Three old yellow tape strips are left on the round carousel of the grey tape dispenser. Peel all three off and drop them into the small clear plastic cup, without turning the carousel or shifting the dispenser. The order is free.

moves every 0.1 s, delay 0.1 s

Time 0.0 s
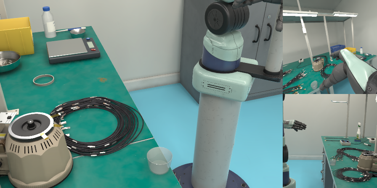C532 R569559440437552442422457546096t515488623i521606624m504606625r487607622l472604602e577495523

hold
Rm500498500
Ri498500500m500481499r500489501l500498501
Ri496500500m500456485r500458494l502476507
Ri495500500m502446462r502437467l506446496
Rm502461457r503451448l507440468
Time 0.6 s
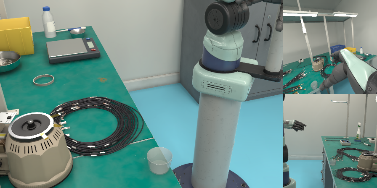C532 R569559440437552442422457546080t515488623i517606624m504559608r488560612l475574609e577495523

Ri498500500m502484471l505464455
Rl501490466
Rm500499494l500501485
Rt500501500i500499500m500500495r500501495l500501494
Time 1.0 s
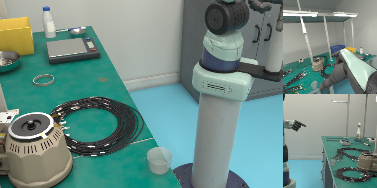C532 R569559440437552442422457546072t515488623i515605624m506543578r490539570l479538562e577495523

R495502499501499502500t500512501i500489501
R487504497502498504500t500515501i500487501
R474509494503496508500t500514501i500485501
R461513491505494512500t500513500i500486500
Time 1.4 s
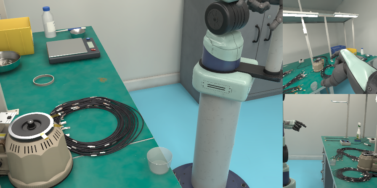C532 R566560439436551442423454544050t515502624i515591625m506544574r490540566l479539560e577495523

R449517488507493515500t500513500i500487500
R441519486509492516500t500513500i500488500e498501489
R437520485511493515500t500511500i500488500
R436521485512493514500t500509500i500488500
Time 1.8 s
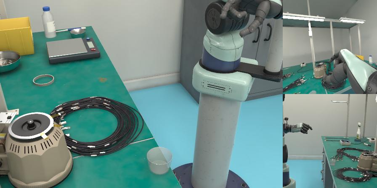C532 R548565435433545441429438533026t515518625i515574625m506544574r490540566l479539560e577495520

R435521484513494512500t500509500i500493500
R435521484513495510500t500509500i500495500
R434520484513495508500t500504499i500494499
R435520485514495507500t501517495i502479494m500500498r500500498l500501498
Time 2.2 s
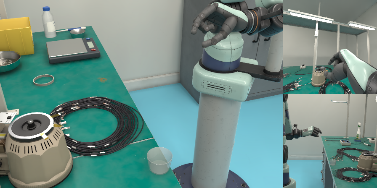C532 R528572429431545443436426520012t515528624i516565625m506543574r490540566l479539560e576496513

R434520485514495506500t501508498i501493498m500500499r500500499l500500499
R434520485514495505500t501517495i502487495m500500498r500500498l500500498
R434519484514495504500t499492503i498511504m500500501r500500501l500500501e492508468
R434519484514494503500
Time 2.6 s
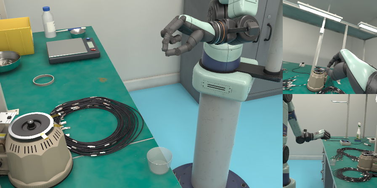C532 R507578425431549447439421505000t516539622i517554623m506544573r490540565l478539558e574498504

R434519484514493503500m500500502
R433519484514493503500
R433519484514492503500i500502500
R433519484514492504500
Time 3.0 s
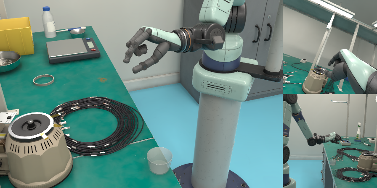C532 R487585420434555450442419488009t515529625i515563626m506544575r490540566l478539559e569501494

R435519484514491504500
R438518485514491504500
R447516487513492503500
R458512490510494503500e479514480
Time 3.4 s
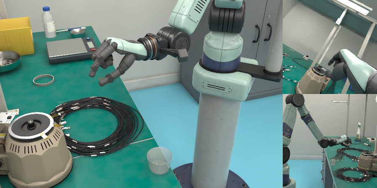C532 R467591415436560452447420470010t515529625i515564626m506544575r490540566l478539559e559507484

R472507493507496502500
R485504496
hold
hold
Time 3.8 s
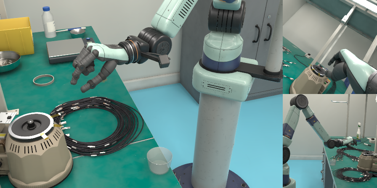C532 R460593413436562454450421464010t515529625i515564626m506544575r490540566l478539559e556509481

hold
R499501500
R496507498
R491515496
R483528493
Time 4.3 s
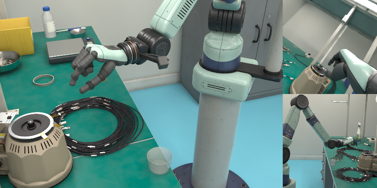C532 R459595413436562454450421464010t515529625i515564626m506544575r490540566l478539559e555510480

R477538490
R474540488
R475534487
R478523488
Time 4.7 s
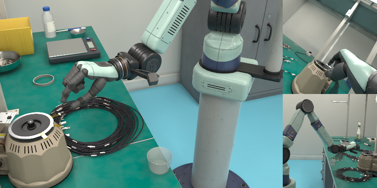C532 R452606409436562454450421464010t515529625i515564626m506544575r490540566l478539559e547519470

R482513489e488517486
Re494510491
R494502496
hold
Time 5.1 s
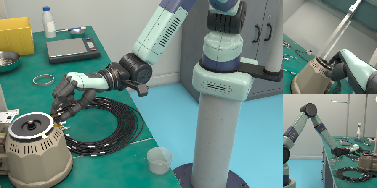C532 R447609407436562454450421464010t515529625i515564626m506544575r490540566l478539559e544523467

hold
hold
Rt500506500i500494500
hold
Rt500506500i501493500
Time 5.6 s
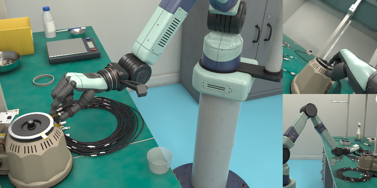C532 R447609407436562454450421464003t515533625i515560626m506544575r490540566l478539559e544524467

Rt500506500i501493500
Rt500505500i501494500
Rt500505500i501493499
Rt500506500i501493498
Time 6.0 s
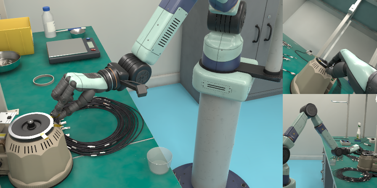C532 R447609407436562454450421464000t515539625i517553626m506544575r490540566l478539559e544524467

Rt500507499
hold
hold
Rt501510497i502490497m500500497r500500498l501500499
Rt501512496i502488496r500500497l501500497
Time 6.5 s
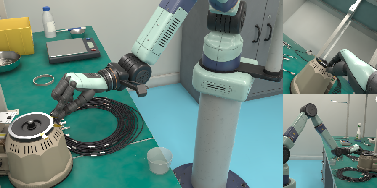C532 R447609407436562454450421464000t515540626i517553626m506544574r490540566l479539559e544524467

Rm500500497r500500497
Rm500500497r500500497l501500497
Rm500500497r500500497
Rm500500497r500500497l500500498
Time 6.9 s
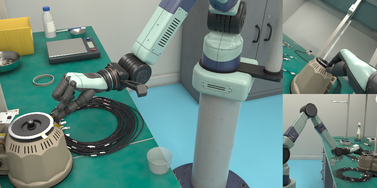C532 R447609407436562454450421464000t515540625i517552626m506544569r490540561l479539555e544524467

Rm500500497r500500497l500500498
Rm500500497l500500498
Rm500500497r500501498l500501498
Rm500500497
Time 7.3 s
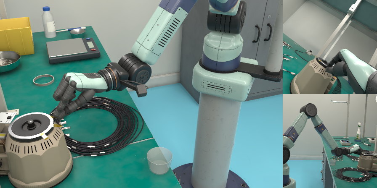C532 R447609407436562454450421464000t515540625i517552626m506544566r491540558l479540553e544524467

Rr499501498l500501499
Rm500501498l500501499
Rr500501499
Rr500502499l500501499
hold
R500499500501499499500
R499497499503499496500
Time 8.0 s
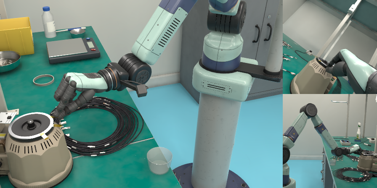C532 R447609407436562454450421464000t515540625i517552626m506545563r490542556l478542551e544523467

R497494498506500492500
R495490496510500486500
R494488495513500483500
R494487496514500481500
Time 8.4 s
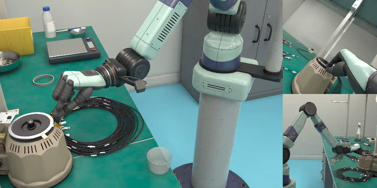C532 R446608406443571458443429458000t515540625i517552626m506545563r490543556l478542551e545519472

R495488497512500483500
R497488498509500487500
R500488500506500492500
R504486504504500495500
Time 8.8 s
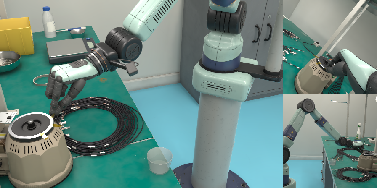C532 R446605405457584468432446450000t515540625i517552626m506545563r490543556l478542551e546514478

R512485508503500497500
R526490517
R540498520500499500500
R552510513498497502500
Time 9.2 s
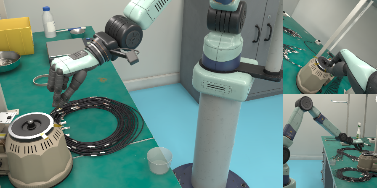C532 R450601408459586470430450449000t514540625i517552626m506545563r490543556l478542551e551509483

R559519501496496504500
R562525490495494505500e525502488
R562527483495494506500
R562528480495493506500
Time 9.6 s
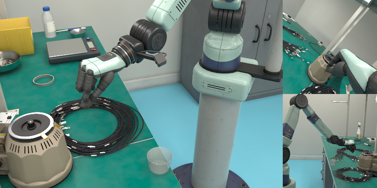C532 R468606409457583465435445448000t514540625i517552626m506545563r490543556l478542551e559509481

R562529479495493506500
R562529479494493506500
R561529479494493506500
R558527479494493506500e520520471
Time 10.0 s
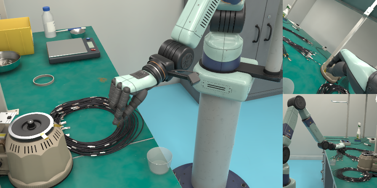C532 R488615402455578457443438447000t514540625i517552626m506545563r490543556l478542551e565513473

R553525481495494505500
R543520485496495504500
R531515489497496503500
R518508494
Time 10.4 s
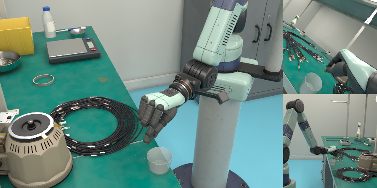C532 R504622396454573450450432447000t514540625i517552626m506545563r490543556l478542551e571518466

hold
R503501499
hold
hold
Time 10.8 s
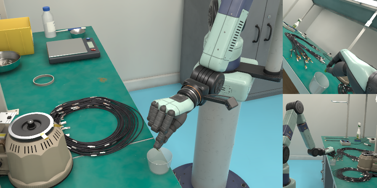C532 R507624395454572448452431447000t514540625i517552626m506545563r490543556l478542551e571519465

R499500499
R499499498t502505498i501496499m500500501r500500501l500499501
R497499497t501488500i499513501m500499506r500499502
R497498497t501473500i498529501m500499509r500498505l501498505
R496497496501500500500t501471499i498531499m500501507r500498508l501498507
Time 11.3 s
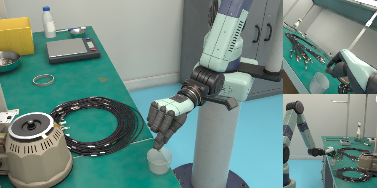C532 R507623394454572448452431447010t515529626i516564627m506544569r490541559l478540553e571519465

R495497495m500501504r500499507
R494497494m500500503l500500504
R494497494501500499500t500497500r500500502
R494496494
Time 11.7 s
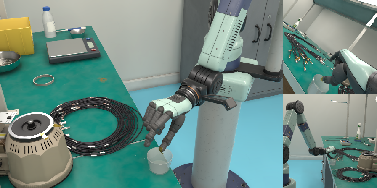C532 R505622392454573449452431446040t515510624i515584625m506544574r490540566l478539559e570519465

R494496494
R494496494
R494496494
R494496494501500499500
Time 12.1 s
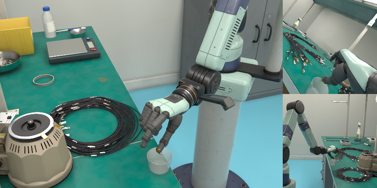C532 R503621390454573449451432446040t515509624i515584625m506544574r490540566l478539560e569519465

R495497494
R495497494
R496497495
R496498496
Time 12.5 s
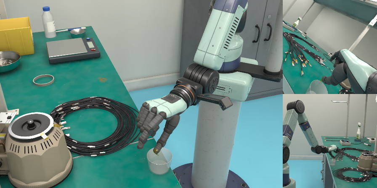C532 R501620388455574450451433445040t515509625i515584625m506544574r490540566l478539560e569518466

R497498497
hold
hold
hold
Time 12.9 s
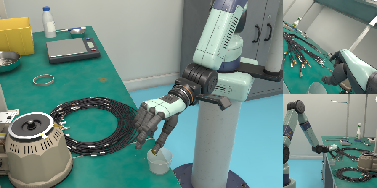C532 R501620388455574450451433445040t515509625i515584625m506544574r490540566l478539560e568518466

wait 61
R499501499502500501500
R498502496504500503500
R496504493506500507500
R495506490508500509500e513511488
R495507490509500510500e514513486
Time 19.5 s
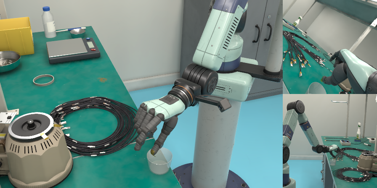C532 R500620387452574453453433442040t515509625i515584625m506544574r490540566l478539560e570520464

R496508491509500510500e513513486
R497509494507500507500
R499511497504500505500
R500508499
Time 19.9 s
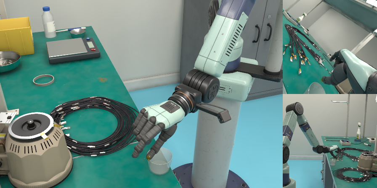C532 R498623384445573460460434436040t515509625i515584625m506544574r490540566l478539560e573524460

hold
hold
hold
hold
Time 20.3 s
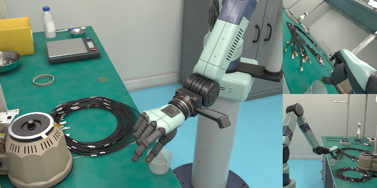C532 R498625384444572460461434436040t515509625i515584625m506544574r490540566l478539560e573525459

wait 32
R503500504
R507500507
R510501511
R511502511501501500500
R510507512502501499500
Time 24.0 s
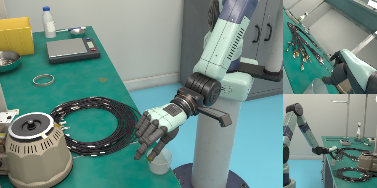C532 R500625386444572460461434436040t515509625i515584625m506544574r490540566l478539560e574524460

R509510510502501497500
R506513510502501494500
R505513509501501491500
R502511507500501489500
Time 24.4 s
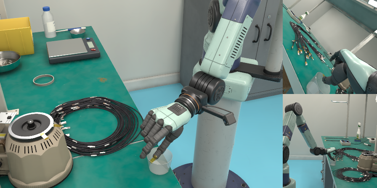C532 R503628390446575462458437435040t515509625i515584625m506544574r490540566l478539560e574523461

R501508505499501490500
R500505503499501492500
R500502502
hold
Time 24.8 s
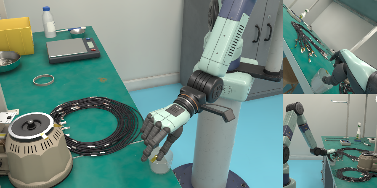C532 R504631391454580462451441436040t515509625i515584625m506544574r490540566l478539560e571522462

hold
hold
R501498502497500500500
R502495504494500499500
R503490507491499498500
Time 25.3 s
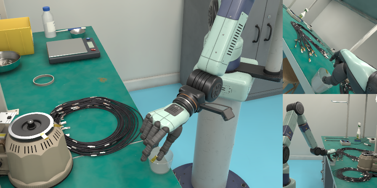C532 R504630392454580461450441437040t515509625i515584625m506544574r490540566l478539560e571521463

R503485507489499498500
R499481502490499499500
R494481496492500501500
R490489489e499502497
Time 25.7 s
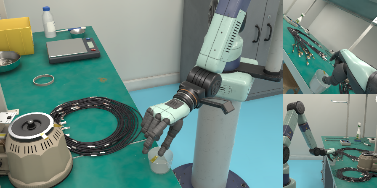C532 R504626393456576453449435443040t515509625i515584625m506544574r490540566l478539560e569519465

R488499487
R490509490
R494514494
R498516498
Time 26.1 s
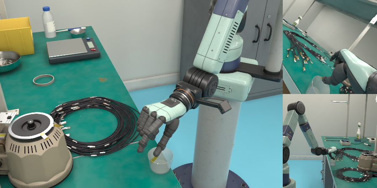C532 R501625390455574451450433445040t515509625i515584625m506544574r490540566l478539560e568522462

R500515500
R503508504
R506500507
R509488508
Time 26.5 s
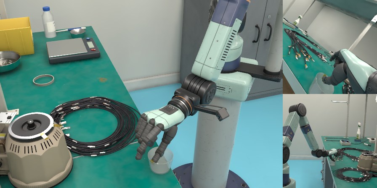C532 R501629390455574451450433445040t515509625i515584625m506544574r490540566l478539560e568524460

R509479507
R507477505
R505480504
R503487502
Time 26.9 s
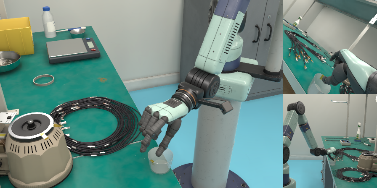C532 R504623392455574450450433445040t515509625i515584625m506544574r490540566l478539560e569519466

hold
hold
hold
hold
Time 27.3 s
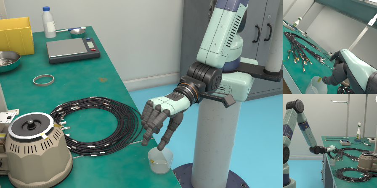C532 R504621392455574451450433445040t515509625i515584625m506544574r490540566l478539560e570517467

R495498500499504501500t500512500i500487500
R487495500499509502500
R476491500499517503500t500511500i500488500e513507492
R465487500498523504500t500510500i500490500
R458484500498528505500t500509500i500496500
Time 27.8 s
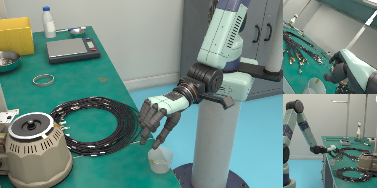C532 R499619392448573455446432451021t515522625i515570625m506544574r490540566l478539560e573519465

R453482500498532506500t500504500i500495500
R452481500498533507500i500498500
R451481500498534507500t501505499i501493499m500500499r500500499l501500499
R450481500497534506500t500503499i500498499m500499500r500500499l501500500
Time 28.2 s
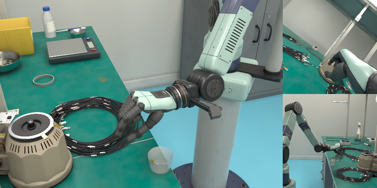C532 R484613393432568473438427473012t515528625i515565625m506544574r490540566l478539560e575524459

R449483500498534506500t500507498i500494498m500500499r500500498l500500499
R446488501498530505500t499499501i499502501m500500501r500500501l500500501
R444494502499524504500t500498501r500500501e472533477
R448500503499516503500t500497501
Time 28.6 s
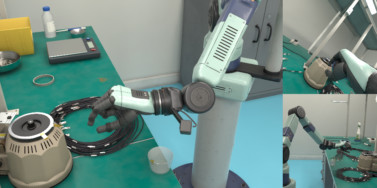C532 R467608394422563498437422497007t515531624i515562625m506544574r490540566l479539559e568533452

R455503503i500501500
R466504502
R475504502
hold
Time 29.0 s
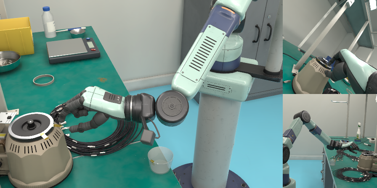C532 R453609395421561506439421504009t515530625i515564625m506544574r490540566l479539560e561539449

R493502501
hold
hold
hold
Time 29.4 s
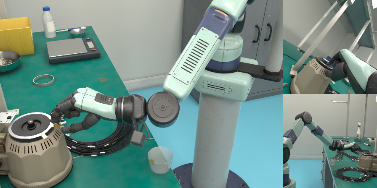C532 R451609395421561505439421504009t515530625i515564625m506544574r490540566l479539560e560540448

Rt500506500i500495500
hold
Rt500506500i501495500
Rt500505500i501495500
Rt500505500i501495500
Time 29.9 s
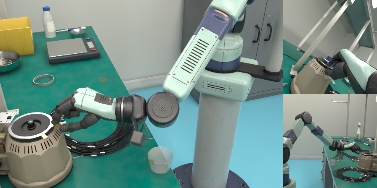C532 R451609395421561505439421504000t515536625i516559626m506544574r490540566l479539560e560540448

Rt500505500i500495500
Rt500505500i500495500
Rt500506500i501495499
Rt500506499i501493498
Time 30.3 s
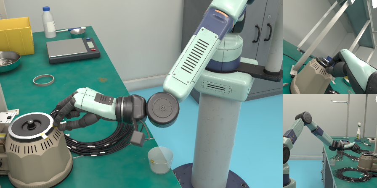C532 R451609395421561505439421504000t515540625i516554626m506544574r490540566l479539560e560540448

Rt500505499i501496499
Rt501508497i501491497m500500499r500500499l500500498
Rt501511496i502488496m500500497r500500497
Rl501500497
Rm500500497r500500497
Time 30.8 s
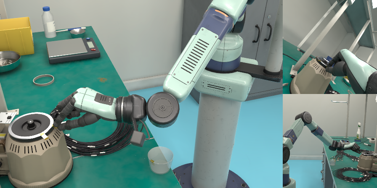C532 R451609395421561505439421504000t515541625i517553626m506544572r490540564l479539558e560540448

Rm500500497r500500497l501500497
Rt501511496m500500497r500500497
Rm500500497r500500497l500500498
Rm500500497r500500497l500500498
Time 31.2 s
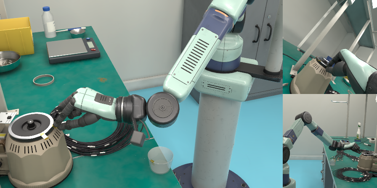C532 R451609395421561505439421504000t514541625i517553626m506544568r490540560l479540555e560540448

Rm500500497l500500498
R500499500500500498500m500500497r500501498l500501498
R498496499499500494500m500500497
R496493500499500488500m500501498l500501499
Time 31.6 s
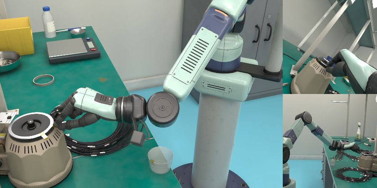C532 R451609395422563505437422504000t514541625i517553626m506544564r491540557l479540552e560539449

R493490500499500481500r499501499l500501499
R492487501498500477500
R492487500498500477500r500501499l500501499
R494487500498499480500r500502499
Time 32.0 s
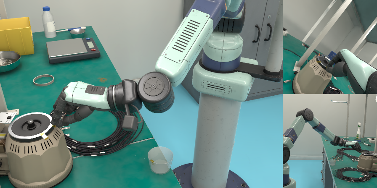C532 R449606395438578504422437505000t513542625i517553626m506545563r490541556l478542551e553531456

R496488500499499485500
R501487500499499490500
R509485500500500494500
R522486499e512487509
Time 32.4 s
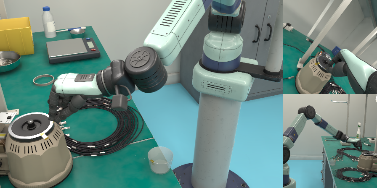C532 R449603395449586503414449505000t513542625i517553626m506545563r490543556l478542551e549526462

R539493498500499499500e523486506
R554504497500496501500
R562516499499492504500
R566525501499488507500
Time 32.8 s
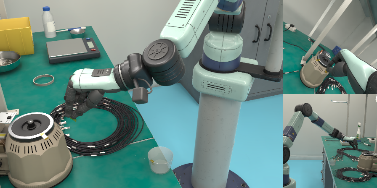C532 R463602394449586501414449503000t513542625i517553626m506545563r490543556l478542551e557521464

R567531503499485509500
R567534504499483510500e543498497
R567534504499482510500
R566534504499482510500
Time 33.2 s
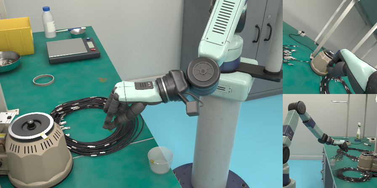C532 R484612395441580490421440489000t513542625i517552626m506545563r490543556l478542551e570520464

R563533504498483509500
R557530504498485508500
R545524503499488507500
R532517502499491505500
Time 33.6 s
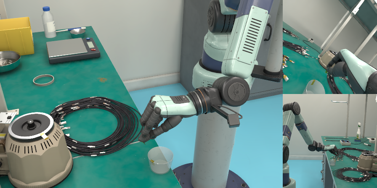C532 R503621396436574478430432477000t512542624i517552626m506545563r490543556l478542551e580523461

R518510501
hold
R503502500
hold
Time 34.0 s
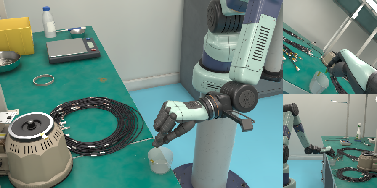C532 R507624396435572475433430475000t512542624i517552626m506545563r490543556l478542551e582524460

hold
R499499500
R498499499t503503499i500497499m500500501r500500501l501499501
R496498499t503485501i499515501m500499506r500499504l501498504
R495498498t503470500i498529500m500499510r500498508l500499505
R494497498501500499500t502470500i499530500r500499505l500498507
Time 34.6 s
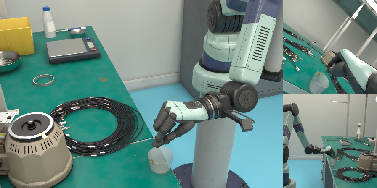C532 R506624396435572475433430475002t514534625i516559626m506544567r490542559l479540554e582524460

R494497497i499519499m500500505
R493496497r500500502
R492497497e500499501
R492496497500500499500r500500502
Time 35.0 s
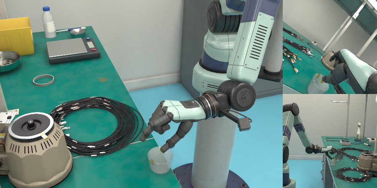C532 R505623395436573476432431474039t515510625i515584626m506544574r490541564l478539559e581523461

R492496497
R492496497r500499501
R491496497500500499500r500499501
R491496497
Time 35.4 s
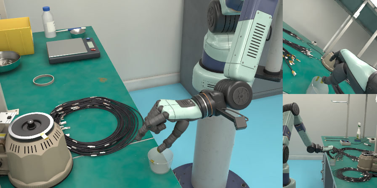C532 R502621394436573476432432474040t515509625i515584626m506544574r490541565l478539559e580523461

R492496497
R494497497501500499500
R494497498
R495498498
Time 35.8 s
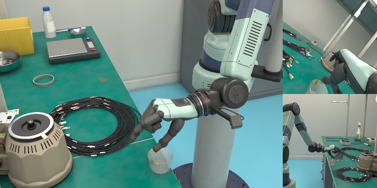C532 R500620393437574476431433474040t515509625i515584626m506544574r490540566l478539559e579523461

R496498499
hold
hold
hold
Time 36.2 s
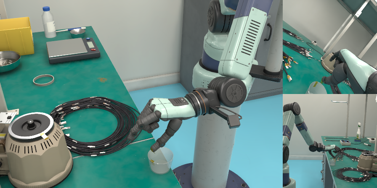C532 R498620393437574476431433473040t515509625i515584626m506544574r490540566l478539559e578522461

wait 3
R493503497
R487506495
R485511495
R489513496
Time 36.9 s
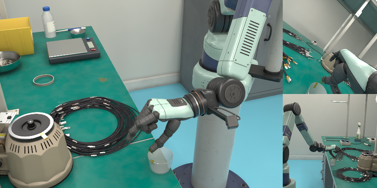C532 R496621392437574477431433474040t515509625i515584626m506544574r490540566l478539559e577524460

R494510498
hold
hold
R500501500
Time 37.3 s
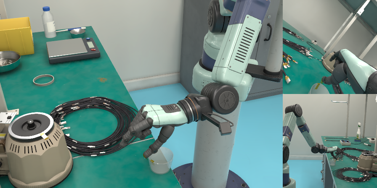C532 R494624391437574476431433473040t515509625i515584626m506544574r490540566l478539559e576526458

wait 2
R504499502
R508499503
R512500505
R514502505500500499500
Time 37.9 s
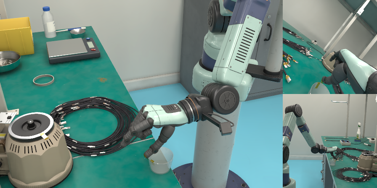C532 R495624392437574476431433473040t515509625i515584626m506544574r490540566l478539559e577525459

R513506505
R512510504501500498500
R511513504501500496500
R510515503502500495500
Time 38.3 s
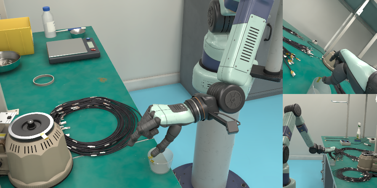C532 R499626393438575477430434473040t515509625i515584626m506544574r490540566l478539559e578525459

R508514503502500493500
R506512502503500493500
R503508501
hold
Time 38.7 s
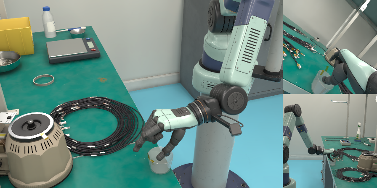C532 R502630394444580479425440472040t515509625i515584626m506544574r490540566l478539559e577525459

hold
hold
hold
R499491500501500497500e501492508
R496482498502500495500
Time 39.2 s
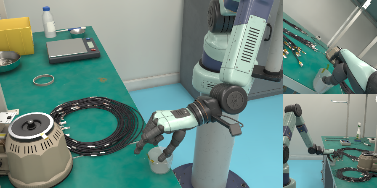C532 R502631394445581479425441471040t515509625i515584626m506544574r490540566l478539559e577525459

R488474495504500490500
R479473490505500487500
R470477487505500485500
R466484484505499485500
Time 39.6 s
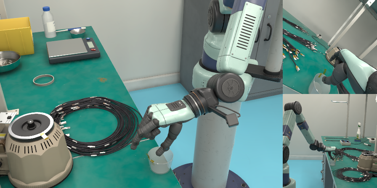C532 R499624393454587483419450469040t515509625i515584626m506544574r490540566l478539559e572518466

R468496486504499489500
R474507489
R489513495500500499500
R503513501499500503500
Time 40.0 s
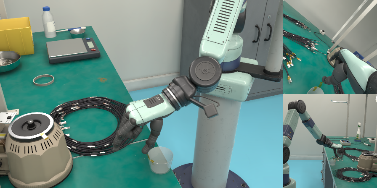C532 R490623388464592486414462467040t515509625i515584626m506544574r490540566l478539559e565519466

R513509506497500506500
R518506509497500508500e521504494
R519504509496500510500
R519503509496500511500
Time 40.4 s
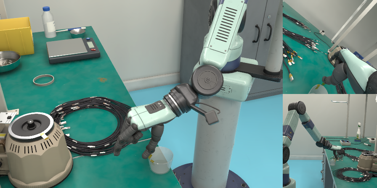C532 R493626390458590484416456468040t515509625i515584626m506544574r490540566l478539559e570520464

R515506507496500512500
R511510505496500511500
R508514503496500510500
R506514502496500509500
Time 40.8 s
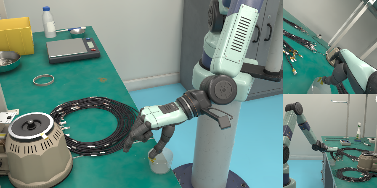C532 R497628392448583480422444470040t515509625i515584626m506544574r490540566l478539559e575524460

R507508502497500508500
R509500503497500508500
R511488504497500507500
R512479505498500506500
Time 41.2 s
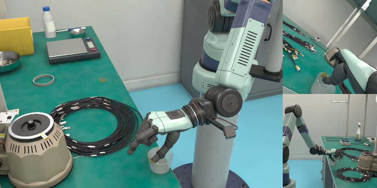C532 R499630393441577477428436472040t515509625i515584626m506544574r490540566l478539559e578527457

R511476505
R508478504
R505485502
R502492501e504495505
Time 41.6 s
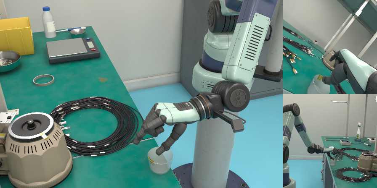C532 R502622394437574476431433473040t515509625i515584626m506544574r490540566l478539559e580523461

hold
hold
hold
hold
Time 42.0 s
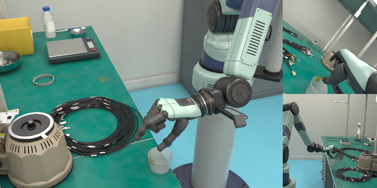C532 R502621394438574476431433473040t515509625i515584626m506544574r490540566l478539559e581522462

R493498497500504501500t500510500i500489500
R485495493500509502500
R471490487500516504500t500510500i500488500
R461486482500522505500t500510500i500491500
R451483479500527506500t500510500
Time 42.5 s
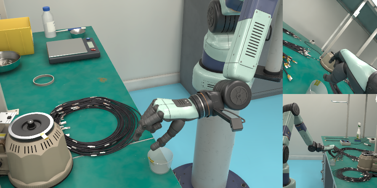C532 R497619392433573483430431481023t515520625i515572626m506544574r490540566l478539559e579526458

R446482477500530506500t500500499i500496499
R442482476500532506500t500504498i501491498m500500499r500500499l500500499
R441482475501532506500t500504500i500497500m499500500r500500501l501500500
R444483477501531506500t500505500i500498500r499500500
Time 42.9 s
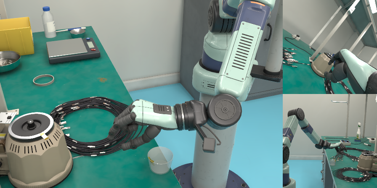C532 R480613386427568506432427503012t515526624i516563625m506544574r490540565l478539559e569540448

R449484478500528506500t501507499i501495499m500500497r500500498l500501498
R451487483500525505500t500501500i500501500m500500501r500500501l500500501
R448491491500520505500r500500501l500500501
R448496501500515504500i499504501m500500502
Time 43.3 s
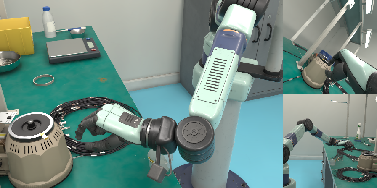C532 R463608380429563530441423523007t516531624i516562625m506543573r490540566l479539559e554562440

R454501509
R464503512e479521502
R474504511
R483503508
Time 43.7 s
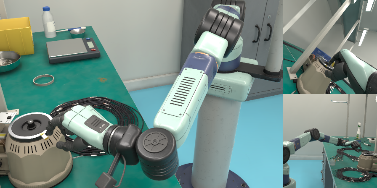C532 R449609383430562537445421528009t515530624i515564626m506544574r490540566l479539560e544573440

R491502504500500500500
hold
hold
hold
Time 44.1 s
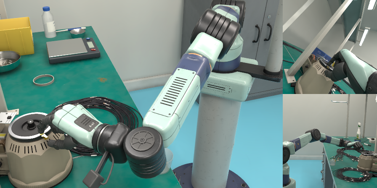C532 R446609384430561537445421528009t515530624i515564626m506544574r490540566l479539560e543573440

Rt499505500i500495500
hold
R499500500t500505500i501494500
Rt501504500i501494500
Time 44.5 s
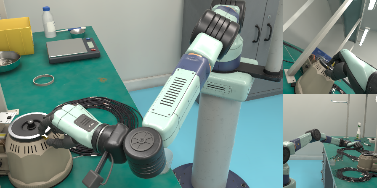C532 R446609384430561537445421528002t515535624i516559626m506544574r490540566l479539560e543573440

Rt500504500i500494500
Rt500504500i500494500
Rt500504500i501494499
Rt500504500i501494498
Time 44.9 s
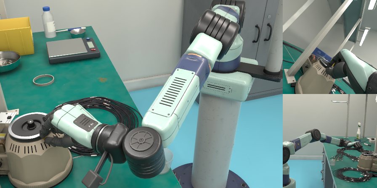C532 R445609384430561537445421528000t515539625i516552626m506544574r490540566l479539560e543573440

Rt500505500i501494498
Rt500506500i501495499
Rt500507499
Rt501506498i501496499
Rt501510496i501490497m500500497r500500498l500500498
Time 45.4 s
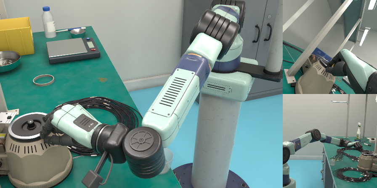C532 R446609384430561537445421528000t515540626i517553626m506544574r490540566l479539560e543573440

Rt501512496i502489496r500500497l501500497
Rm500500497r500500497
Rm500500497r500500497l501501497
Rt501512496i501489496m500500497r500500497
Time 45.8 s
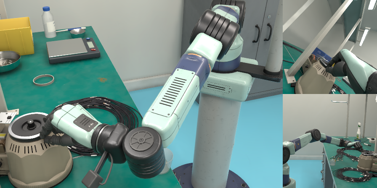C532 R446609384430561537445421528000t515541625i518552626m506544570r490540563l479539556e543573440

Rm500500497r500500497l500500498
Rm500500497r500500497l500500498
Rm500500497l500501498
Rm500500497r500501497l500501498
Rm500500497l500501498
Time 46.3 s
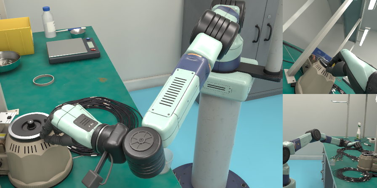C532 R446609384430561537445421528000t514541625i517553626m506544566r490540559l479540553e543573440

Rm500501498
Rm500501498r500501499l500501499
R500499500499500498500
R499496500497500495500r500501499
R497493502494500490500r499501499
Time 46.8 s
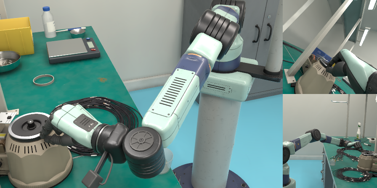C532 R446609384431562537445422529000t514541625i517552626m506545563r490541557l478542551e543572440

R495489504491500484500r499502499
R494488505489500480500
R494488505489500479500
R495488504491500482500
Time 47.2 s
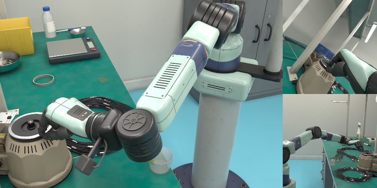C532 R445607385442576530433435535000t514541625i517552626m506545563r490543556l478542551e540563444

R497489502493500487500
R500488499495500491500
R505485495
R515486492
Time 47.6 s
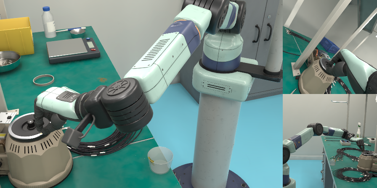C532 R444603385454586524424448540000t514541625i517552626m506545563r489543556l478542551e537558447

R531491489
R547500490500498500500e531477497
R558511496501494503500
R562519506502491505500
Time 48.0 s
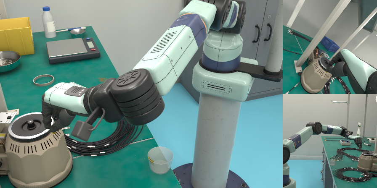C532 R454601382455586523423449540000t514541625i517553626m506545563r489543556l478542551e544552446

R564525515502489507500
R564527519502488507500
R565529521503487508500
R564530522503487508500
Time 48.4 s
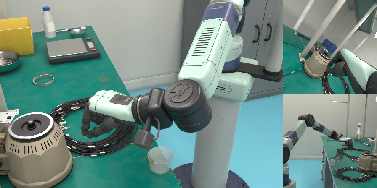C532 R474608386446582519423443529000t513541625i517552626m506545563r489543556l478542551e560538450

R564530522503487508500e546482507
R562529521503487508500e544488506
R560527520503488507500e542493504
R552524518503489506500
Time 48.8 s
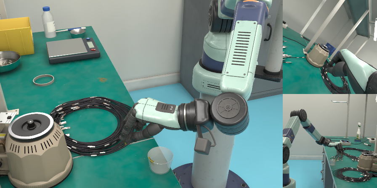C532 R493617392436576512426435516000t513541625i517552626m506545563r489543556l478542551e574533452

R541519514502492505500
R528514510501495504500
R516508505501497502500
hold
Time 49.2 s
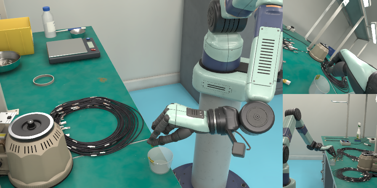C532 R506623396431572508428431508000t513541625i517552626m506545563r489543556l478542551e581533452

hold
hold
hold
hold
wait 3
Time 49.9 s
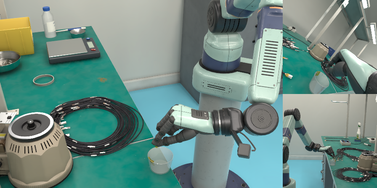C532 R507624397431572508428431507000t512542625i517552626m506545563r489543556l478542551e581533452

R499500501
R498499501t503502499i500499499m500500502r500499502l501499501
R496498501t502484501i498517502m500499507r501496504l501498505
R495498500t503470500i498530500m500499507r500498508l500499505
R494497500500500499500t502471499i499529499r500499505l500499504
R493497501m500500502r500500503
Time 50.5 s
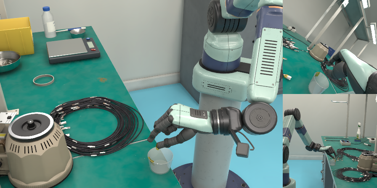C532 R506623397431572508428431507023t515521626i515573627m506544569r490540562l478540556e581533453

R493496501t500493499m500500505r500500502l500500502
R492497501500500499500r500500502
R491496501r500500502l500500502
R490496501l501500501
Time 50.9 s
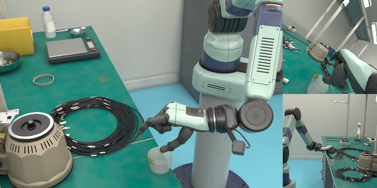C532 R504622397432573508428431507040t515509624i516584625m506544574r490540565l478540558e579532453

R491496501499500499500r500500501
R491496501l501499501
R492496501
R492496501500500499500
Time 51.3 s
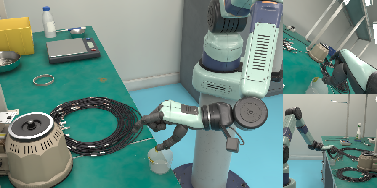C532 R501621397433574507427432508040t515509624i516584625m506544574r490540566l479539559e578531454

R493497501
R493498501
R495498501
R496498501
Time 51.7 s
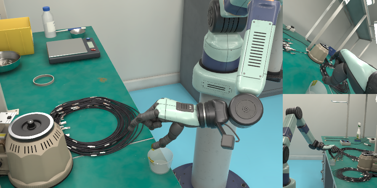C532 R498620398433574507426433508040t515509624i516584625m506544574r490540566l479539560e576530455

R497499500
hold
hold
R500500500
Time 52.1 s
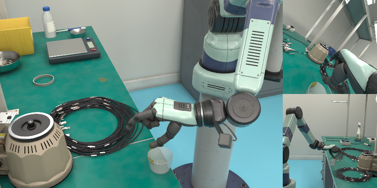C532 R497620398433574507426433508040t515509624i516584625m506544574r490540566l479539560e576530455

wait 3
R501500498502498500500
R503501496506495501500
R505502493510491501500e507501499
R506504491514488502500
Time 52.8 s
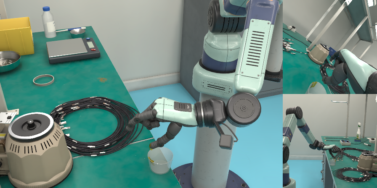C532 R498620397432573508427432502040t515509624i516584625m506544574r490540566l479539560e577530455

R506504490517485503500
R507505489519484503500
R508504488519483504500
R508504488519483504500
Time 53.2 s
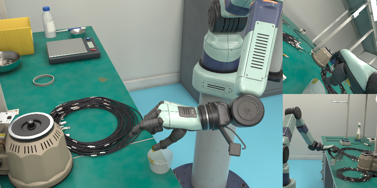C532 R500621393429569510430432476040t515509624i516584625m506544574r490540566l479539560e579530454

R508505488520483504500
R508505488520483503500
R508505488520483503500
R508504488519482503500
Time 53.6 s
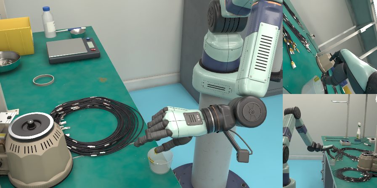C532 R502622390424564511440438450040t515509624i516584625m506544574r490540566l479539560e580530455

R508504488519482504500
R508504488519482504500e506497503
R508505488519483504500
R508505489519484503500
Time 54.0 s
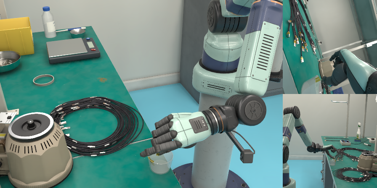C532 R505624386419559509454449427040t515509624i516584625m506544574r490540566l479539560e582529456

R506506490517486503500
R505507491514488502500
R503510493
R502511494
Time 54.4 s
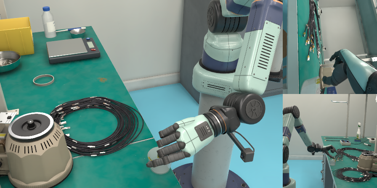C532 R506626383417555507467461414040t515509624i516584625m506544574r490540566l479539560e582529456

R501509496
R500505498500499500500
hold
hold
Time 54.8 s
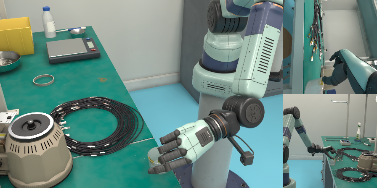C532 R507628382417555507468461413040t515509624i516584625m506544574r490540566l479539560e582530455

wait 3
R500501499
R500501497
R500501496
R499501495
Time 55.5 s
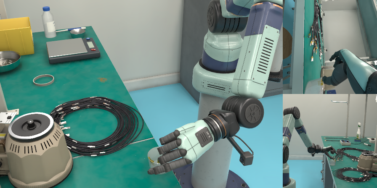C532 R507628381417555506468461413040t515509624i516584625m506544574r490540566l479539560e581531454

R499501496
R499500496
R500499497
R500498497
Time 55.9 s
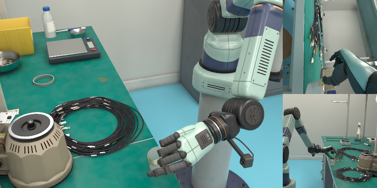C532 R506628380417555506468461413040t515509624i516584625m506544574r490540566l479539560e581531454

R500497498
R500496498
R500496498
R500496498
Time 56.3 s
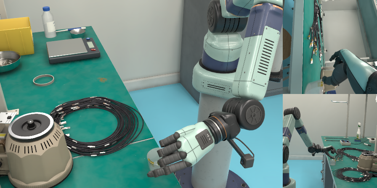C532 R506627379417555506468461413040t515509624i516584625m506544574r490540566l479539560e581531454

hold
hold
hold
hold
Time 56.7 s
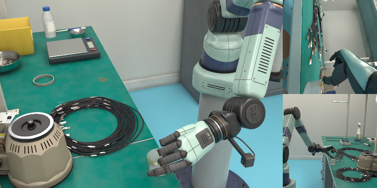C532 R506626379417555506468461413040t515509624i516584625m506544574r490540566l479539560e581531454

R499498501498500497500
R498497502495501493500
R496496503492501489500
R496496503490501487500
R495496504489501485500
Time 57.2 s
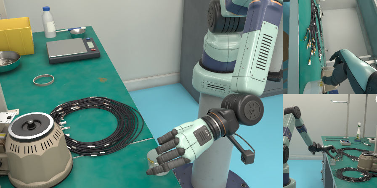C532 R506626379421561504464459416040t515509624i516584625m506544574r490540566l479539560e578528457

R494496504488502484500
R493495505487502482500
R493496505486502481500e485484516
R493496506486501481500
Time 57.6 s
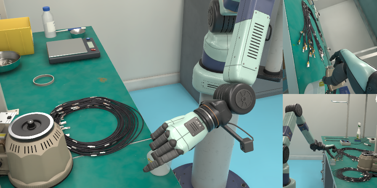C532 R504625380433574496455456422040t515509624i516584625m506544574r490540566l479539560e573522461

R493497505486501481500
R492497506486502481500
R492498506485502480500
R492498506486502481500
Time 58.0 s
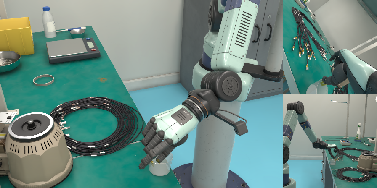C532 R503624381449585485445454430040t515509624i516584625m506544574r490540566l479539560e567518466

R492499506486501482500
R493500505487501483500
R493500505488501484500
R495500504490501486500
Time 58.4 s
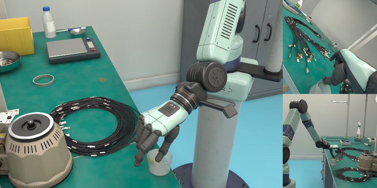C532 R501625383467590472435456438040t515509624i516584625m506544574r490540566l479539560e559515471

R495500504491501488500
R497501502494501492500
hold
R500500500
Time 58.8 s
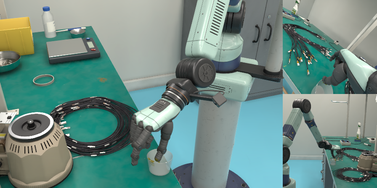C532 R500625384477590464429459443040t515509624i516584625m506544574r490540566l479539560e553515474

hold
hold
R500500500499496501500
R501500500498493502500
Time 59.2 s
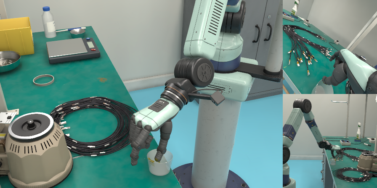C532 R500625383478590464429460443040t515509624i516584625m506544574r490540566l479539560e553514474

R502501499497489504500
R504500498496486505500
R505501498496484505500
R505500498495482506500
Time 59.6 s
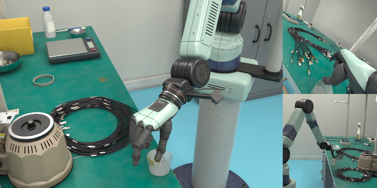C532 R501625383479588458437455436040t515509624i516584625m506544574r490540566l479539560e546515477

R506501499495481506500
R506501499494480506500
R506501499494480506500
R506501499494480507500
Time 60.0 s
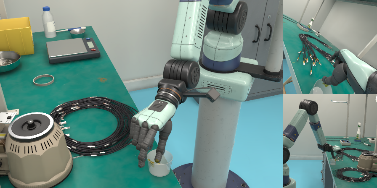C532 R503625382482585450455448428040t515509624i516584625m506544574r490540566l479539560e536517480

R506501500495480507500
R507501500495480506500
R506501500495481506500
R506501500495483505500e480510506
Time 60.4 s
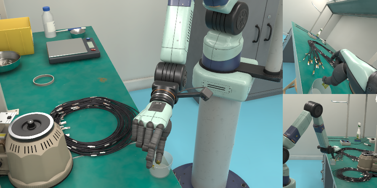C532 R505625382488580442475441423040t515509624i516584625m506544574r490540566l479539560e527520483

R504501501496485505500e484509504
R504500501496487504500
R502501501498491503500
hold
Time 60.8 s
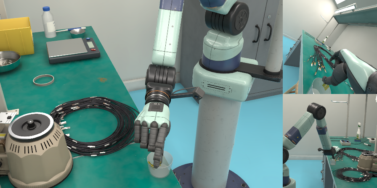C532 R506625382493577437491436423040t515509624i516584625m506544574r490540566l479539560e523522484

hold
R500500500
hold
hold
R500500501499504500500
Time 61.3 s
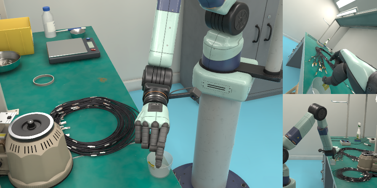C532 R507625382494577436494436423040t515509624i516584625m506544574r490540566l479539560e522523485

R499500502499508500500
R500501503499513500500
R499501503499516500500
R499502504499519501500
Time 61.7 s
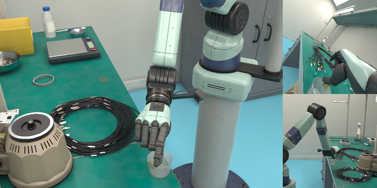C532 R506625382488576436485435425040t515509624i516584625m506544574r490540566l479539560e525522483

R499502505499521501500
R499502506499522501500
R499502506499522501500
R498502506499522501500
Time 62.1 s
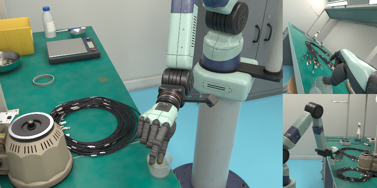C532 R505625384473575440469434432040t515509624i516584625m506544574r490540566l479539560e532521478

R498502506500520501500
R499502506500518500500
R500502505500515500500
R500501504500510500500
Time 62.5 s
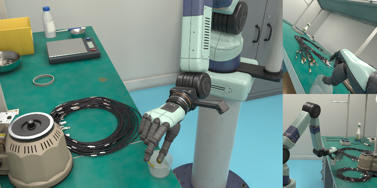C532 R504626386461575446456433440040t515509624i516584625m506544574r490540566l479539560e537521474

hold
hold
R500500500500501500500
hold
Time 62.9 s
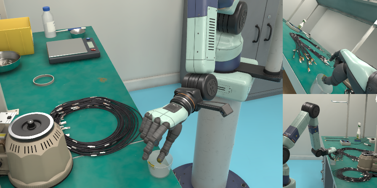C532 R504626387458575448453433442040t515509624i516584625m506544574r490540566l479539560e538521473

hold
hold
R500497500501503500500
R500494502503506499500
R500489505505511499500
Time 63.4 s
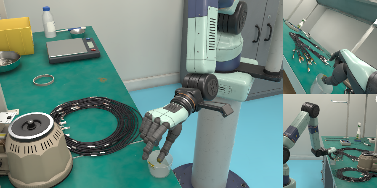C532 R504626387457575450452434442040t515509624i516584625m506544574r490540566l479539560e539520473

R500487508508515497500
R500490513509519496500
R501495517510521495500
R501500520510522495500
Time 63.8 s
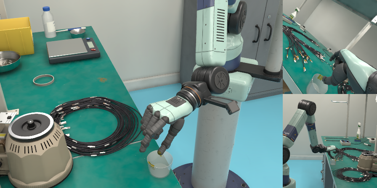C532 R504623391452580465439441447040t515509624i516584625m506544574r490540566l479539560e546516475

R501502522511523494500
R501503522511523494500
R500503522510523494500
R500505522510523494500
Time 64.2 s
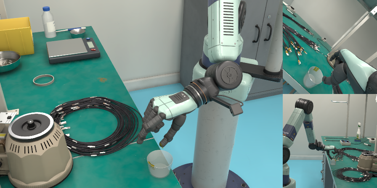C532 R504623399451586486424450458040t515509624i516584625m506544574r490540566l479539560e550515475

R499506522510523494500e505503493
R499510523510523493500
R498514522510523493500
R496520522509523493500
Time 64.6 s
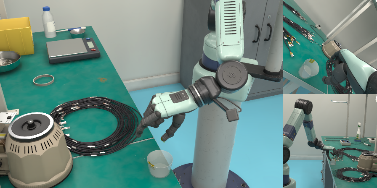C532 R504626406456590507412460474040t515509624i516584625m506544574r490540566l479539560e550516473

R495525521509522493500
R494525518507518494500
R495524513505514495500
R497520508503508497500
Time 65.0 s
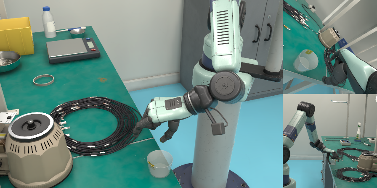C532 R502634413466591523406467490040t515509624i516584625m506544574r490540566l479539560e547521468

R498517504
R499511501
hold
hold
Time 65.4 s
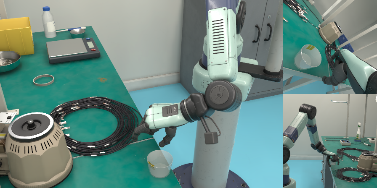C532 R502638414468591525405469493040t515509624i516584625m506544574r490540566l479539560e546524465

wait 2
R498500499
R497500499
R495500498
R495500499
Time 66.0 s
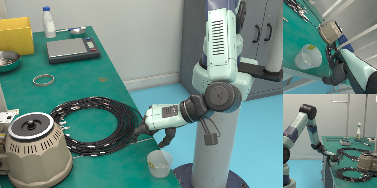C532 R501638414468591525405469493040t515509624i516584625m506544574r490540566l479539560e545524465

R496500499
R497499500499500500500i499500500
R498499501496501497500
R498498502492502495500
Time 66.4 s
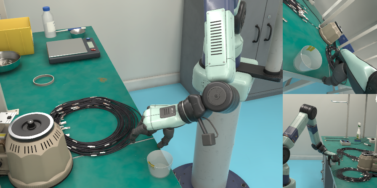C532 R500638413468592525405469493042t515508624i515584625m506544574r490540566l479539560e545524466

R499498503488502492500
R500498503486501491500t500503500
R501498503485501491500
R501499504484501491500
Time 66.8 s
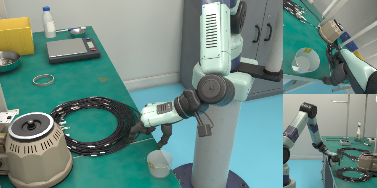C532 R500638414476596514403476498040t515509624i515584625m506544574r490540566l479539560e543520472

R500499503485501492500t501500500
R500499503486500493500t500499500
R501499502491500495500
hold
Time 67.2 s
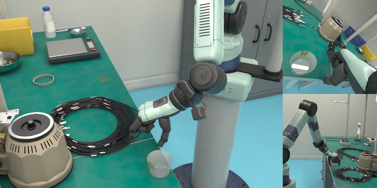C532 R501638414484599498401484502040t515509624i515584625m506544574r490540566l479539560e541516477

hold
R500500500
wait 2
R500497498500497501500
R500494496501493502500
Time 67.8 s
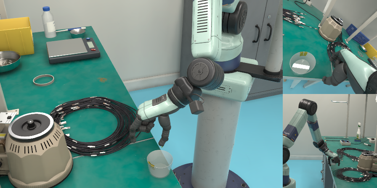C532 R501638414486599495401486502040t515509624i515584625m506544574r490540566l479539560e541516478

R501488492503487504500
R501484490505483505500
R501481487506479507500
R501482486506477507500
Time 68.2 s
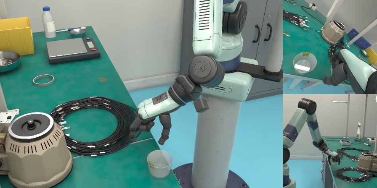C532 R501634412483598497402482488040t515509624i515584625m506544574r490540566l479539560e543514480

R501485485505476508500e509492507
R501487485504476508500
R500490485504476508500
R500493485504476508500
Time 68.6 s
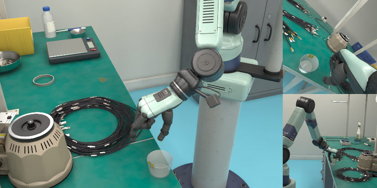C532 R501629407475597497411476462040t515509624i515584625m506544574r490540566l479539560e545511482

R499495486503475508500
R499495485503475508500
R499496485503475508500
R500497485503475508500
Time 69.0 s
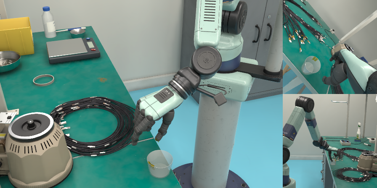C532 R500627402468594493426470439040t515509624i515584625m506544574r490540566l479539560e545511484

R499497486503475508500
R499497486502475508500
R498497486502476508500
R499497485502476508500
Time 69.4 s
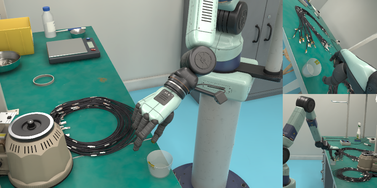C532 R500626397462592486449467421040t515509624i515584625m506544574r490540566l479539560e542511485

R499497485503476509500
R499497486503475509500
R499499486502475508500
R500501487502476508500
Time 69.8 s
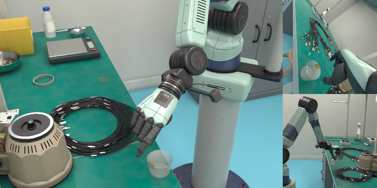C532 R499625393458588479474466409040t515509624i515584625m506544574r490540566l479539560e535513488

R501504488501478507500
R503507490500481507500
R504509493500485505500
R505509495499488504500
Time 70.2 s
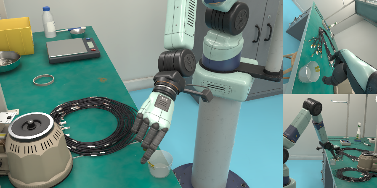C532 R500626389457585470499466406040t515509624i515584625m506544574r490540566l479539560e526517491

R503506497
hold
hold
hold
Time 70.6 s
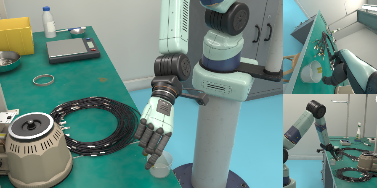C532 R501628387458584466508466406040t515509624i515584625m506544574r490540566l479539560e522519491

hold
R501501500
R503501499
R504501499
R504501499
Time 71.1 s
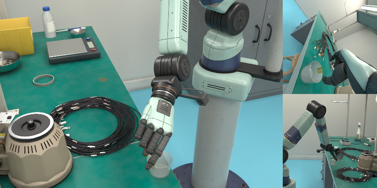C532 R501628387458584466508466406040t515509624i515584625m506544574r490540566l479539560e522519491

R504500499
R503500499500500499500
R501498499500501494500
R498496500499502487500
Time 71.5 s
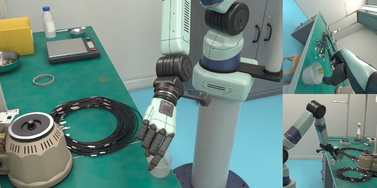C532 R502628387458584466507466406040t515509624i515584625m506544574r490540566l479539560e523519491

R494495500498504482500
R492494500497507479500
R492494500497510479500
R492494501496513480500
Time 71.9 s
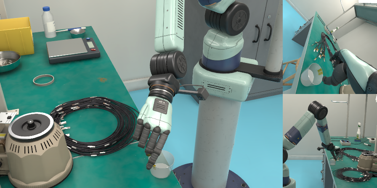C532 R501627387473590466496464407040t515509624i515584625m506544574r490540566l479539560e517521496

R491495501496516482500
R491496502495518483500
R492497503495519486500
R493498503496520489500
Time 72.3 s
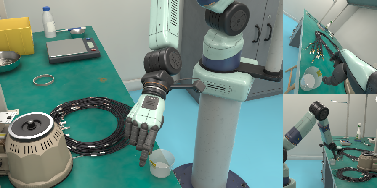C532 R499626387486593465473462411040t515509624i515584625m506544574r490540566l479539560e517520497

R495498502497515493500
R497499501
hold
hold
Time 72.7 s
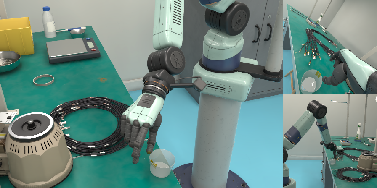C532 R498625388488592464457462418040t515509624i515584625m506544574r490540566l479539560e520518495

hold
R500500500
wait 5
R499501501500502500500
R498503501500504500500
R498504501500507500500
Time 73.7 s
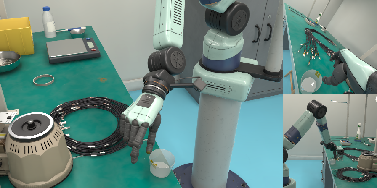C532 R497625388487592464455462419040t515509624i515584625m506544574r490540566l479539560e521518495

R498505501500510500500
R497504502501513500500
R498503502501515500500
R499502502500516500500
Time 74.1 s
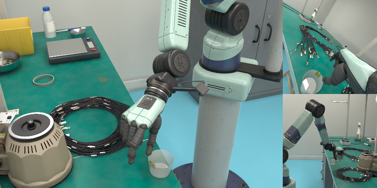C532 R496627389483593467445463425040t515509624i515584625m506544574r490540566l479539560e526517490

R500501502500517501500
R501500502500513501500
hold
hold
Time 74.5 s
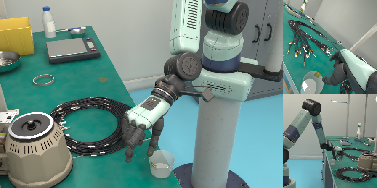C532 R496627389478592469435462434040t515509624i515584625m506544574r490540566l479539560e533516485

hold
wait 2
R501500499501500503500
R502499499503500507500
R505498498504500512500
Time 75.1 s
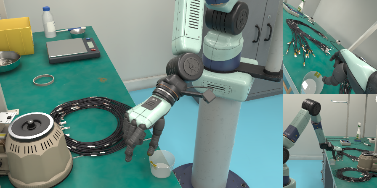C532 R496627389476592470435462434040t515509624i515584625m506544574r490540566l479539560e534516484

R506498498505500516500
R507498498506500518500
R508499498506500520500
R509499497506500521500
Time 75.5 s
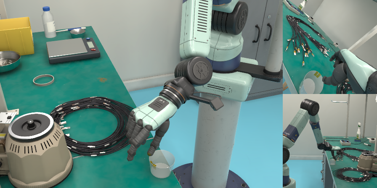C532 R497626389461589475442455432040t515509624i515584625m506544574r490540566l479539560e539516479

R509500497506500522500
R508500497506500522500
R508501498506500520500
R506500498505500515500
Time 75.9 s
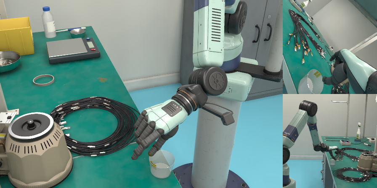C532 R499626388441579480454447429040t515509624i515584625m506544574r490540566l479539560e543519472

hold
hold
hold
hold
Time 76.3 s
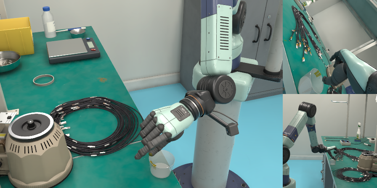C532 R500625388434573483459445427040t515509624i515584625m506544574r490540566l479539560e545521470

R502501500501500505500
R504502499503500511500
R506504498505500516500
R506504498506500518500
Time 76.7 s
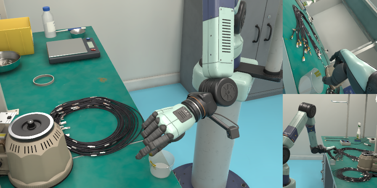C532 R501626388427567485464444425040t515509624i515584625m506544574r490540566l479539560e547523467

R506504498505500517500
R505504498505500516500
R504504499503500511500
R503503499
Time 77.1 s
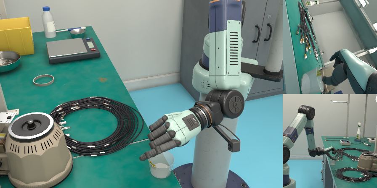C532 R502626387417554488474443422040t515509624i515584625m506544574r490540566l479539560e550527461

R502502500
R502502499
hold
hold
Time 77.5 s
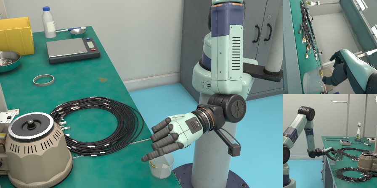C532 R503627387416553488475442422040t515509624i515584625m506544574r490540566l479539560e551528459

hold
R501501500
R502502500
R502503500499500497500
R501503500498500494500
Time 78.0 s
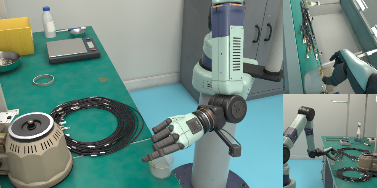C532 R503627387416553488475442422040t515509624i515584625m506544574r490540566l479539560e551529459

R498502500497500490500
R496502501496500486500t501500500
R495502502495500483500
R495502502495500482500
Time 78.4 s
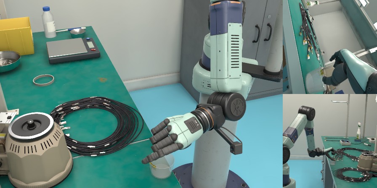C532 R503629387422561486469443424040t515509624i515584625m506544574r490540566l479539560e548526463

R496501501495500484500
R497501501496500488500
R498500501498500492500
R499500501499500496500
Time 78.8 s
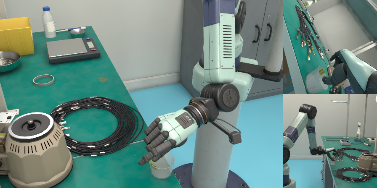C532 R502629387433572483459445427040t515509624i515584625m506544574r490540566l479539560e545523467

hold
hold
hold
R499501500499503499500
R498502501497507497500
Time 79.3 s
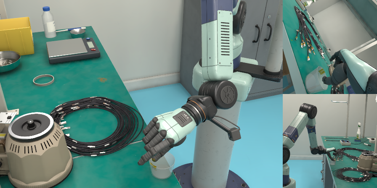C532 R502629388435574483457446428040t515509624i515584625m506544574r490540566l479539560e544523467

R497502501495511495500
R495502502493514493500
R494502503492517492500
R494502504492519491500
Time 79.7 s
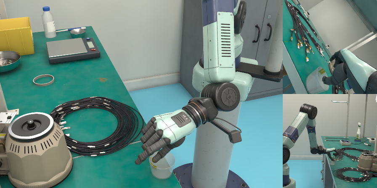C532 R501630388438577487445445438040t515509624i515584625m506544574r490540566l479539560e544524466

R494503505492520490500
R494502505491520490500
R494503505491520490500
R495503506491520490500
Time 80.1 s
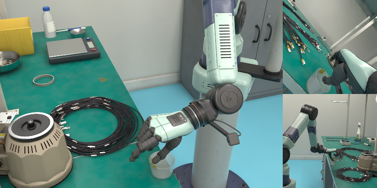C532 R499631390444583492427446457040t515509624i515584625m506544574r490540566l479539560e543526465

R495503506491521490500
R495503507492521490500
R496503506492520491500
R497503506493518491500
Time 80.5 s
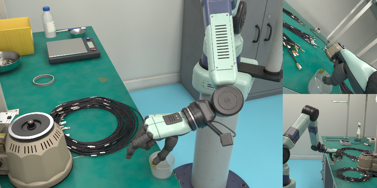C532 R498632392452588495414452480040t515509624i515584625m506544574r490540566l479539560e541527465

R498502504495512494500
hold
R499500501499503499500
hold
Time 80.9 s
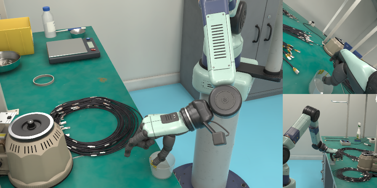C532 R497633393456590496411456491040t515509624i515584625m506544574r490540566l479539560e540528464

R500500500
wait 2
R500502500
R500503500
R501504500
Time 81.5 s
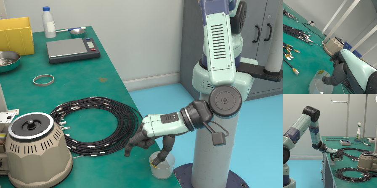C532 R497633393456590496411456492040t515509624i515584625m506544574r490540566l479539560e539528464

R501505499
R501505499
R501504499
hold
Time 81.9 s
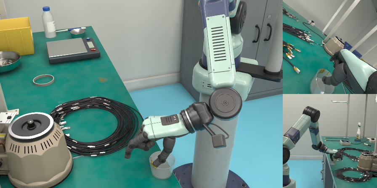C532 R498635393456590496411456492040t515509624i515584625m506544574r490540566l479539560e539529463

hold
hold
R501500500
R504497500
R507493499
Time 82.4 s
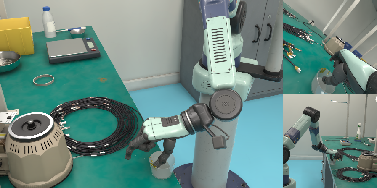C532 R498635393456590496411456492040t515509624i515584625m506544574r490540566l479539560e540529463

R510485498
R510477498500499501500
R510466499499498503500
R511457500499496507500
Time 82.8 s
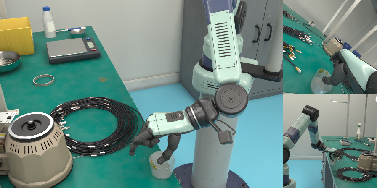C532 R501629393455589496411455491040t515509624i515584625m506544574r490540566l479539560e542526465

R514451501498494513500
R517449502497491517500
R518451503496490520500
R518454503496490520500
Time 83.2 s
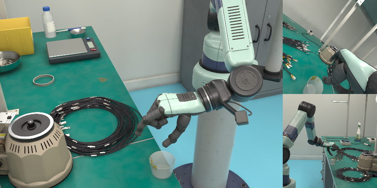C532 R505613393443581489420442486040t515509624i515584625m506544574r490540566l479539560e548518471

R514463503497492517500
R511473502497494513500
R507484502498496508500
hold
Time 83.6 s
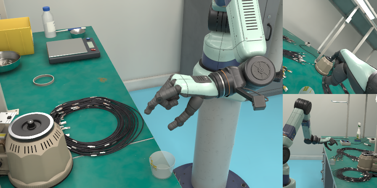C532 R509602393432571482432429482040t515509624i515584625m506544574r490540566l479539560e553515474

hold
R500499500
hold
hold
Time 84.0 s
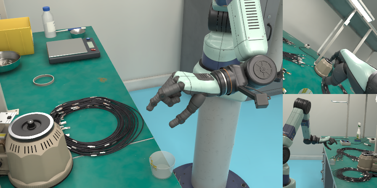C532 R509602393431569481433428482040t515509624i515584625m506544574r490540566l479539560e553515474

hold
hold
hold
hold
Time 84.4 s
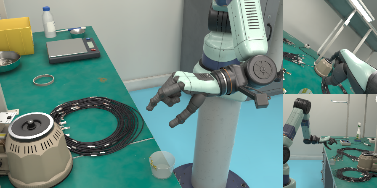C532 R509602393431569481433428482040t515509624i515584625m506544574r490540566l479539560e553515474

hold
hold
hold
hold
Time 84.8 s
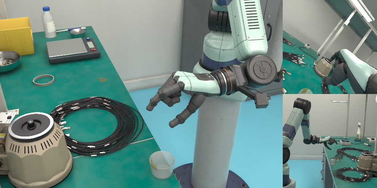C532 R509602393431570481433428482040t515509624i515584625m506544574r490540566l479539560e553515474

done
